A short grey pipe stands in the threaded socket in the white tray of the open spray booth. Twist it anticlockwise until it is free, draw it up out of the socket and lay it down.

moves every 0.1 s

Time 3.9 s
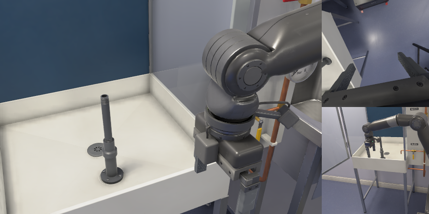C532 R524605345500600500543500410110e619531376

hold
R499500501500501500500
R494500506499503500500
R485501515498508499500
R476502526497513499500e483507500
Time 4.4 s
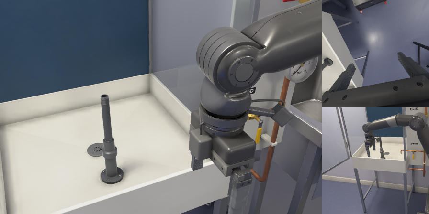C532 R521605348500600499538498407110e617532377

R467503536496518500500e478511499
R460502546496522500500e473514500
R455502558496525501500e467518502
R453501566497527502500e465521504
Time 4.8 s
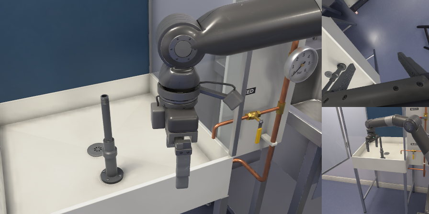C532 R507606364500600493512493401110e605537377

R453499573498528503500e463524505
R455497577499528505500e462527507
R459494578501527506500e464529508
R463492575503526507500e465531509
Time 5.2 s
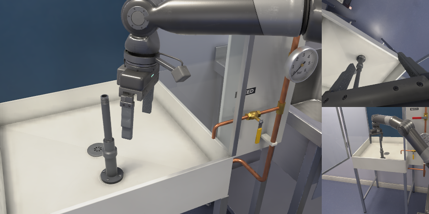C532 R485605399491599493467490406110e589549380

R467491568505523507500e467532510
R471490560506519507500e470532510
R475491549507515507500e473532510
R478493538508512506500e476530510
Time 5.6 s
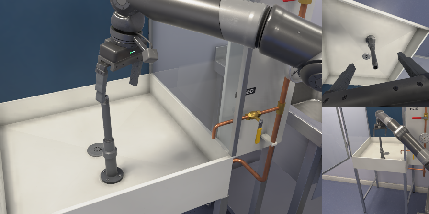C532 R473601425480598505442493419110e575563385

R480496527508509504500e480528509
R483500519507507503500e483526508
R486502512506505502500e487521507
R489503506505503501500e490517505
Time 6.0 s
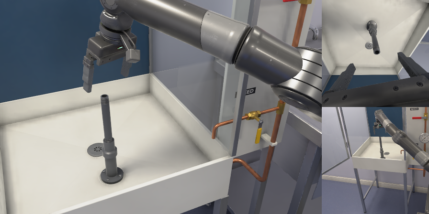C532 R465601434477596517434498425110e568574389

R493503504e493512503
R496502502502500500500
hold
R499500500
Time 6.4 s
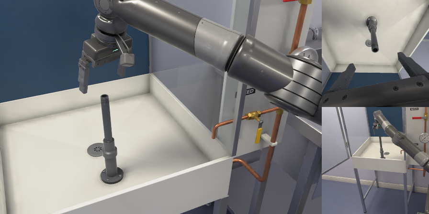C532 R463602435477595521433500426110e566578390

hold
hold
R500515497498500498460
R500531496496500496460
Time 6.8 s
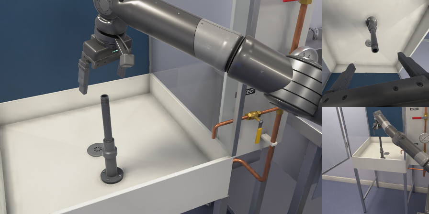C532 R463602435478595521433500426110e565579390

R500539497495500495460
R500536499495500495500
R500536499496500495460
R500535500496500496460
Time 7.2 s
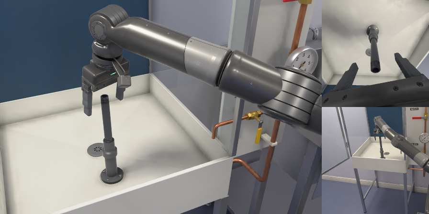C532 R463620434486598513433500426090e562584390

R499529500497500497460
R499524501497500497460
R499518500498500498466
R500513501
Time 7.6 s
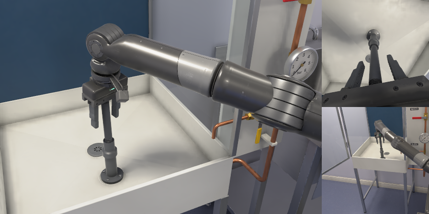C532 R462631434490599509433500426054e561589392

R500510500
R499512501500500500460
R499513501500500500462
hold
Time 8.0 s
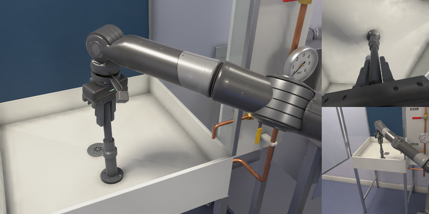C532 R463631434490599509433500426021e560589392

hold
hold
hold
R500512503500482500500e500500491
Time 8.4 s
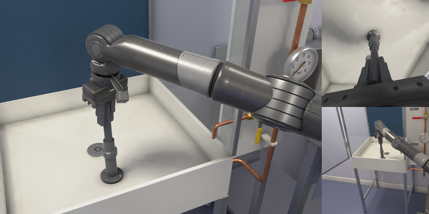C532 R463631434490599509435500424020e560589392

R500512504500463500500
R500512504500455500500
R500512504500455500500
R499512504500461500500
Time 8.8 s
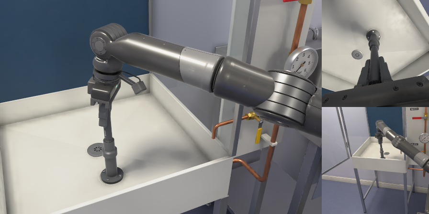C532 R462631433487599502485500401020e561587393

R499511504500468501500
R500507503500475501500
R501502501500480501500
R501501501500489501500
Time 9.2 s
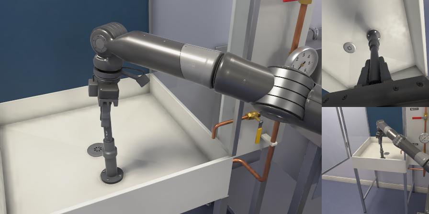C532 R462631432487599497524500403020e562586396

R501501501500496500500
hold
hold
R501500502500500501518
hold
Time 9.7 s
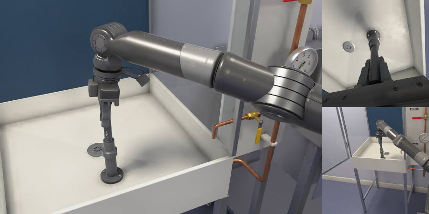C532 R462631432487599496527500404020e562586396

hold
hold
hold
R499500500500500500500
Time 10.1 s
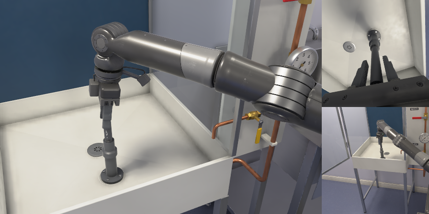C532 R462631433487599496527500404038e562586396

R499498500500501500500
R501485500501506501500
R502469501502512503500e505488491
R502461501503515504500
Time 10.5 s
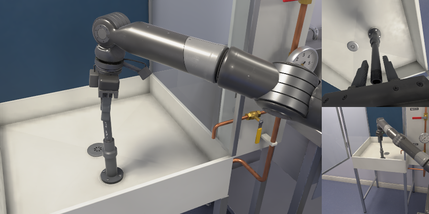C532 R463624433485599499518502402038e563584395

R502464500503517504500
R501477501500522503500
R500491500496529502500
R500500501493538501500
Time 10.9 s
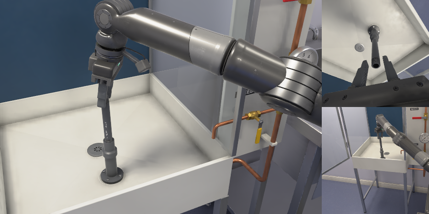C532 R463614433481598505478501402038e565580393

R500500500491546502500
R500500500490550503500
R500500499490550503500
R500499500490550502500e498505498
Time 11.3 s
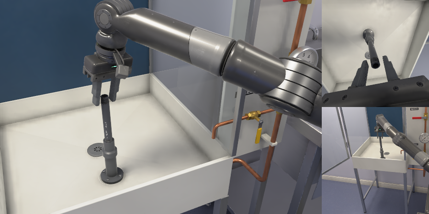C532 R463614433481598504425488435038e564580393

R500500500490550502500
R500500500491550502500
R500500500491551503500
R500500500490551503500
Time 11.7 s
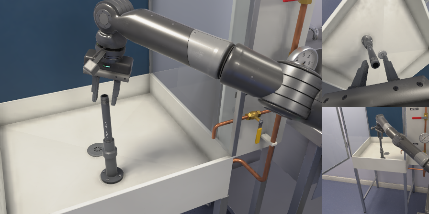C532 R463615433482598505402481506038e564582393

R500499499490550503500
R500500501490550502500
R500500500490551502500e497505499
R500500501491551502500
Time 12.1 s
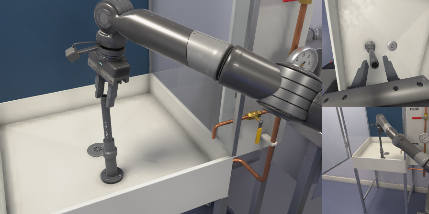C532 R463615433482598504434485573038e563583393

R500499499491550503500
R500499501491550503500
R500499500490549502500
R500500500492542502500
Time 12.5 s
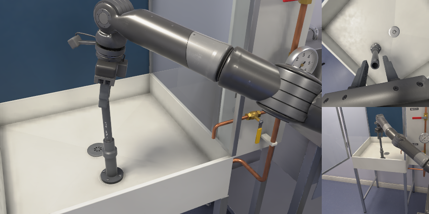C532 R463614433482598504509498600038e563583392

R500500500494533502500
R500500499496519501500
hold
hold
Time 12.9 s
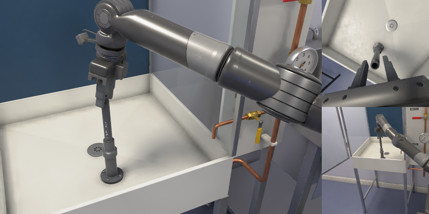C532 R463615433481598504532502595038e563583392

R500500500500500500462
hold
hold
hold
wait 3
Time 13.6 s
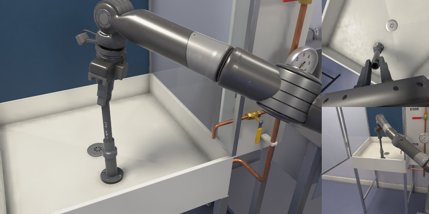C532 R463615433481598504532502595021e563583392

hold
hold
hold
R500499500503487499500e499503499
R500499500506472499500e499502499
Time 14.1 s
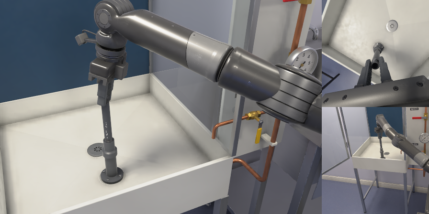C532 R463615433481598504530502595020e563584392

R500499501509460498500e500500499
R500500501510452498500e501499500
R500500502512448498500
R500500502514448498500
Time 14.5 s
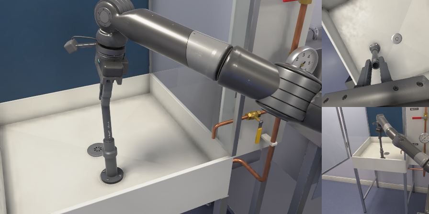C532 R463615433481598501469493595020e563583394

R500500503514448499500
R499500503513447499500
R499499502513447500500e501498492
R499500502513448500500
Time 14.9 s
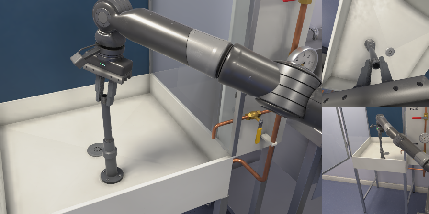C532 R464615433484599502407484534022e563583395

R498500502512448501500
R498500502511447500500
R498500502511447500500
R498500502510448500500
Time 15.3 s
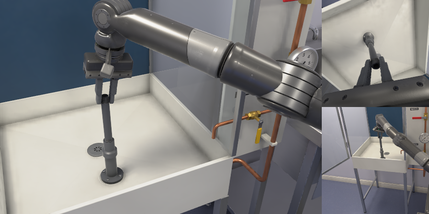C532 R464614433483599504411487457022e564582394

R498500502509448500500e501497495
R498500501509447499500
R498500501510447499500
R499501501509448499500
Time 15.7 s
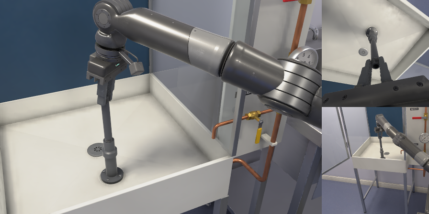C532 R464614433483598505458497409020e564581394

R499501501510448499500
R499501502511447498500
R499502502513447498500
R499502502514448498500e499500495
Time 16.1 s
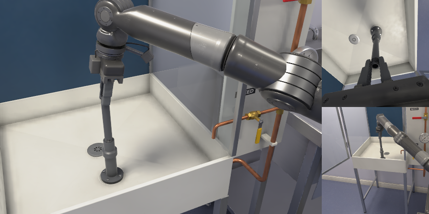C532 R464614433482598500534507406020e565579396

R498502502514448499500e500500492
R498502502514447499500
R498503502513447500500
R498503501512447500500
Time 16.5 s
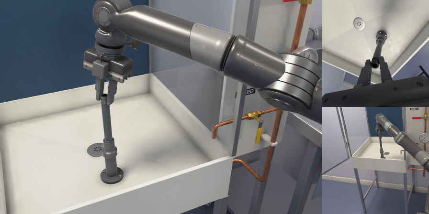C532 R464614433483599503593517469021e565580398

R498503501512448500500
R498503501511448500500
R498503501510447499500e502495494
R498503501510448499500e501497496
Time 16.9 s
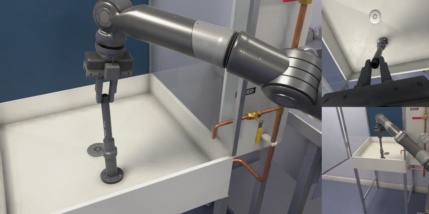C532 R464614433482598504592515536021e566578397

R499503501508456499500
R499503501506466499500
R499503501503481500500
hold
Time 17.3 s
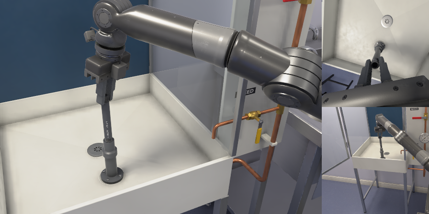C532 R463614433482598505555506584020e566577397

hold
R499502500500500500514
R500500500500500500518
hold
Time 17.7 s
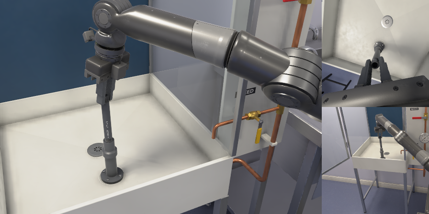C532 R463614433483598506554505584020e566578397

hold
hold
R500499500499502500500
R499500500498507501500
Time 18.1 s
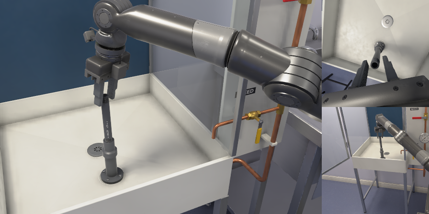C532 R463614433482598505555506584038e566577397

R499501501497514502500
R499500500496522502500
R500500500494530502500
R500500499492540502500
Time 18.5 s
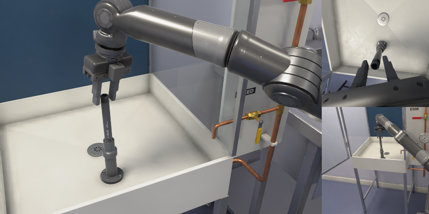C532 R463614433481598505573511567038e566577397

R500499500491548502500
R500500500490552502500e497505496
R500500501490553503500
R500500500490553502500
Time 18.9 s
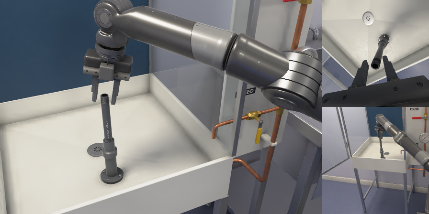C532 R463614433481598504598519492038e566578395

R500499500490553502500
R500500500490553502500
R500500499490553503500
R500500500490553503500
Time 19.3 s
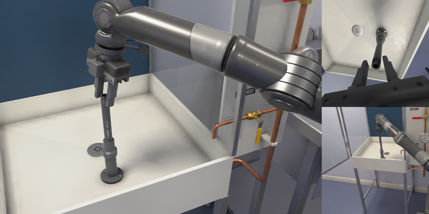C532 R463614433482598504562515423038e565579395

R500499500490553503500e498504496
R501500501490553502500
R500500499490553502500
R500500500490553503500
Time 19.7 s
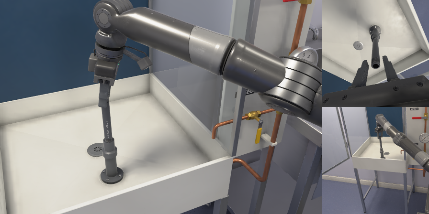C532 R463614433482598505488502401038e564580394

R500500500490553503500
R500499500490553503500
R500499500490553503500e498504498
R500499500490553503500e498504498
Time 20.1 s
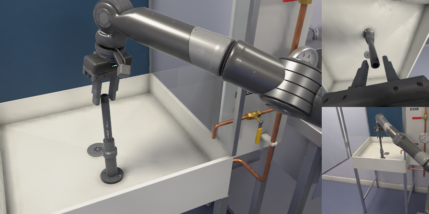C532 R463614433481598505428490431038e564581393

R500500500489553503500e498503499
R500500500489553503500
R500500500490553502500
R500500500490553502500
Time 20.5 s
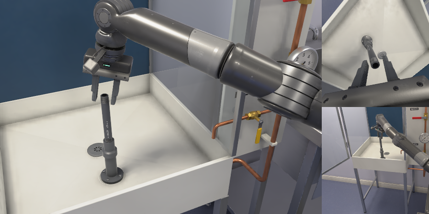C532 R463614433481598504402481505038e563582393

R500500500490551503500
R500500500492544503500
R500499500494534502500
R500500500496520501500
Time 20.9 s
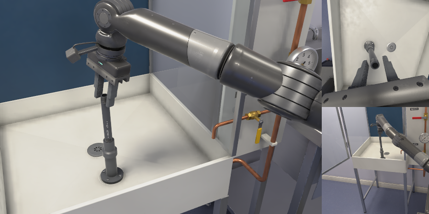C532 R463614433481598505429483568038e564582393

hold
hold
R500499500500499500462
hold
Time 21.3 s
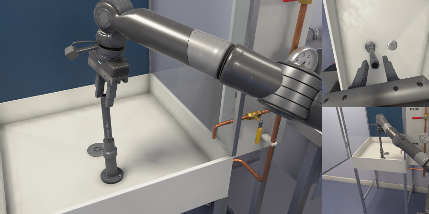C532 R463614433481598504437485576038e563582393

hold
hold
hold
hold
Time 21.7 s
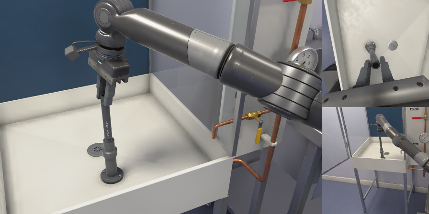C532 R463614433481598504437485576025e564582393

hold
hold
hold
hold
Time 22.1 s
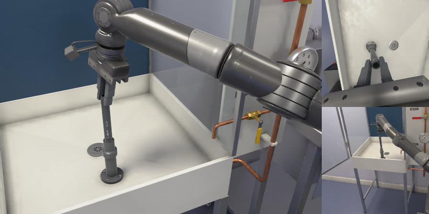C532 R463614433482598503437486576022e563582394

R499500502504487501500e499502494
R499500502507472500500
R499500502510459500500
R499500502512450500500
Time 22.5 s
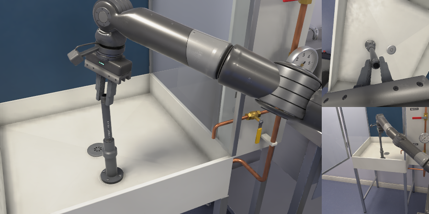C532 R464614433483599502414484548022e563583395

R498500502512446500500
R498500502512445500500
R498500502511445500500
R498500502511445500500e501497493
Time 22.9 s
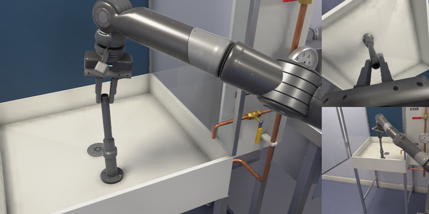C532 R464614433483598504406485469022e564582395

R498500501510446500500
R498500501510446499500
R498501501510445499500
R499501501509445499500
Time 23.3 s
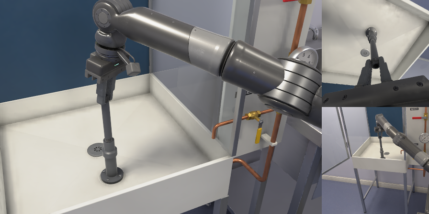C532 R463614433482598505458497409019e564581394

R499501501509446498500
R499501501511446498500e500501501
R499501502512445498500e499501498
R499502502514445498500
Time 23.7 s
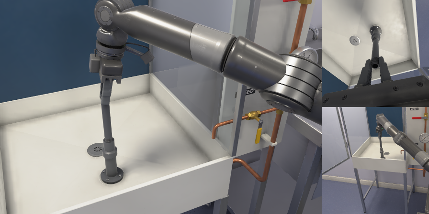C532 R463613433482598501536508407020e565580396

R499502502514445498500
R499502502514445499500
R498503502513445499500
R498503502513446500500
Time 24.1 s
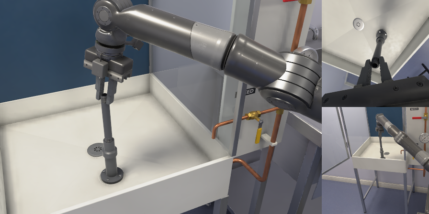C532 R464613433483599502592517464021e565580398

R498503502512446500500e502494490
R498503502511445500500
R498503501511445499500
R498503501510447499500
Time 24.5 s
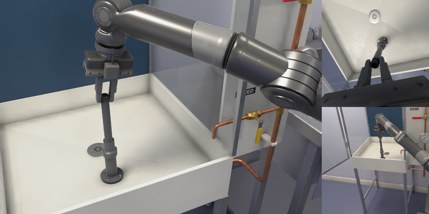C532 R464613433483598504593515535021e566578397

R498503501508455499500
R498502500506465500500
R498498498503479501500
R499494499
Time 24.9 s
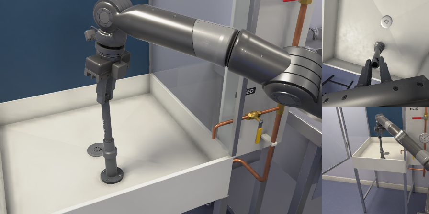C532 R463613433482598506555505583019e566577397

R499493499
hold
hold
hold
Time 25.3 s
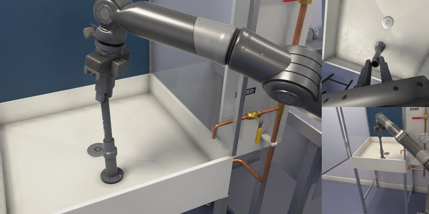C532 R463612433481598505554506584022e567577398

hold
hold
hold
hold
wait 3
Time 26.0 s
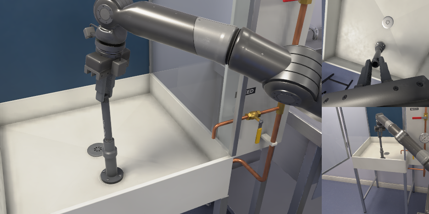C532 R463612433481598505554506584020e567577398

R500499500500500500518
hold
hold
hold
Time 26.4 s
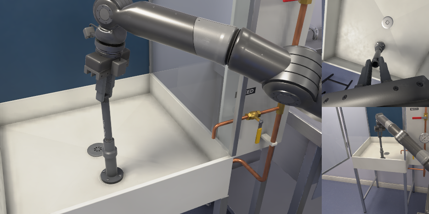C532 R463612433482598505554506584019e566577398

hold
hold
hold
hold
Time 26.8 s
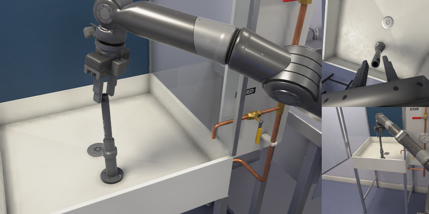C532 R463611433481598505554506584038e567577398

R500502500
R500506500
R500508500
hold
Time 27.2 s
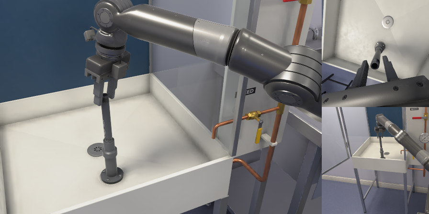C532 R463614433481598505554506584038e567576397

hold
R500500500500500500462
R500500500
hold
hold
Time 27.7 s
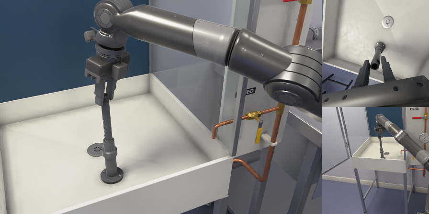C532 R463614433481598505554506584024e567576397

hold
hold
hold
R500496500
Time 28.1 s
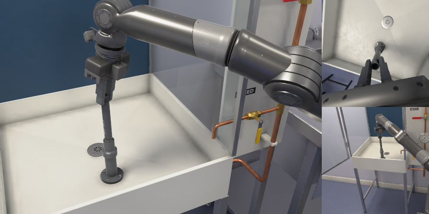C532 R463614433482598505554506584020e567577397

R500492500
R500491500
hold
hold
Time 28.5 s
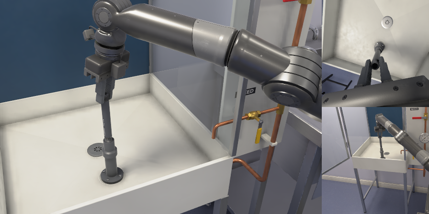C532 R463612433482598506554505584020e566577398

hold
R501495500
R501490500
R505489500505503504500e508483476
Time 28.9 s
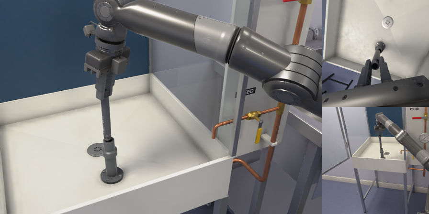C532 R463609433481598505554506584020e567577399

R509492501510506507500
R514495504512507510500
R517504513513508510500e527466456
R518512517513508510500e528469466
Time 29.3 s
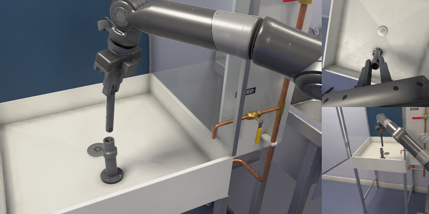C532 R468608436470593522562501579020e576563380

R517521519513507510500e526474477
R516531519512506510500e522479485
R515537516510506510500e517485491
R512541513509505509500e510492494
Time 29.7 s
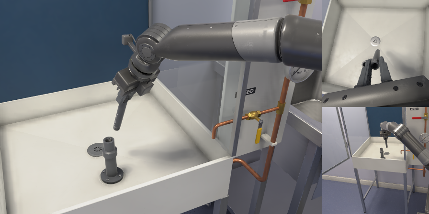C532 R474618443461584538568498573020e585554373

R510543509508504509500
R508544505507504508500
R507544503506503506500
R505542502505503505500
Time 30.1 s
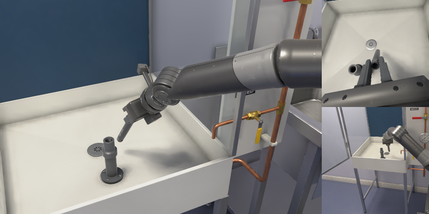C532 R478639446453572551573500568020e584557367

R504538501504502504500
R502530500
R502523499500500500500
R509522491495500496500
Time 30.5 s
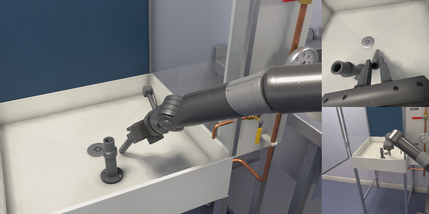C532 R480653447452569554574500567020e579563364

R516525481490500492500
R519530479487500489500e501493514
R517534482487500488500e497498517
R513536485488500489500e493501524
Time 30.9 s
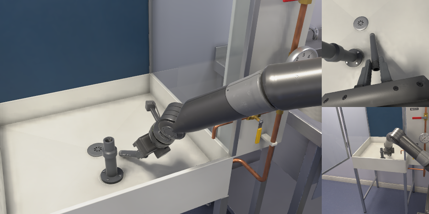C532 R487665439462583542575500567020e579561369

R510535488488500490500e492503530
R506528493491500492500e492504525
R503518497494500495500
R501509498
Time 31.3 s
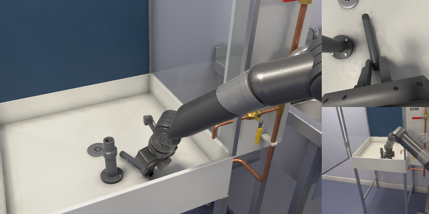C532 R489676436472591531575500567020e576563378

R501505499498500498500
hold
hold
R501506499500500500518
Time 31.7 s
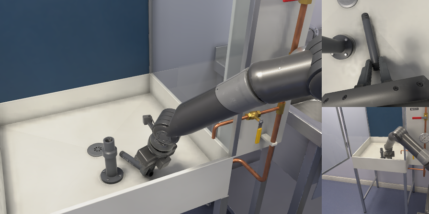C532 R489676436473591530575500567020e576563379

hold
hold
R501505499
hold
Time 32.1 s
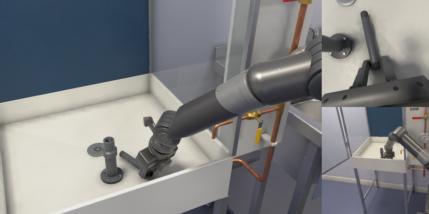C532 R490678435472591530575500567038e576563379

hold
R500499500
R501490498
R504478496
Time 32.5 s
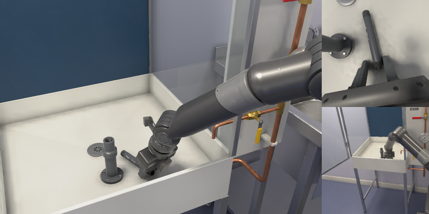C532 R490677435473591530575500567038e576562379

R507463493
R510453490
R512449486e529473487
R514450485e530475486
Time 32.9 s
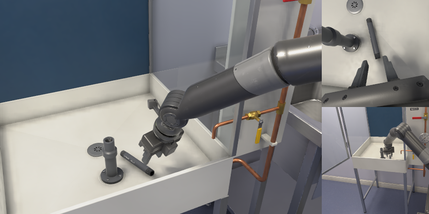C532 R494658431472591530575500567038e587552375

R515451482e531475488
R515451482e533476490
R517453481e534478491
R517457481
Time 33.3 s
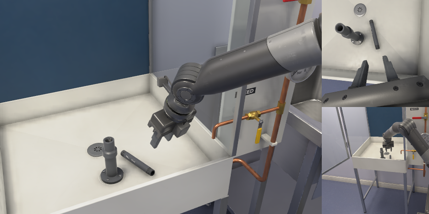C532 R500640424472591530575500567038e601541370

R510473488
R503491496
R500500500
hold
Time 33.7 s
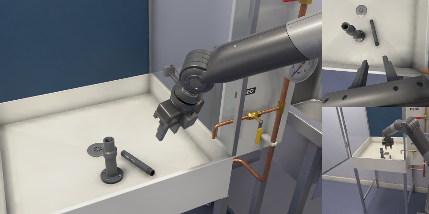C532 R503630420472591531575500567038e606538370

hold
hold
hold
hold
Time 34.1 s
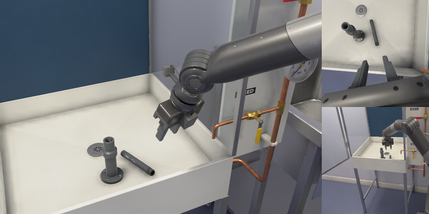C532 R503631420473591531575500567038e606538370

hold
hold
hold
hold
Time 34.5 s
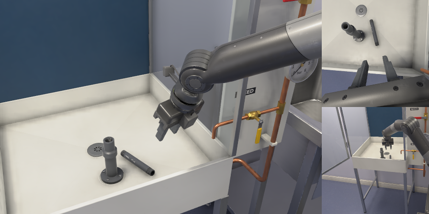C532 R503631420473591531575500567038e606538370

hold
hold
hold
hold
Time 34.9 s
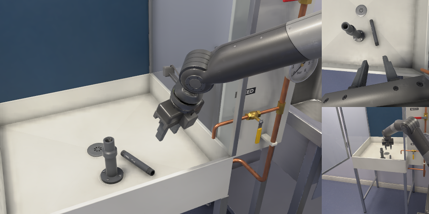C532 R503631420473591531575500567038e606538370

done
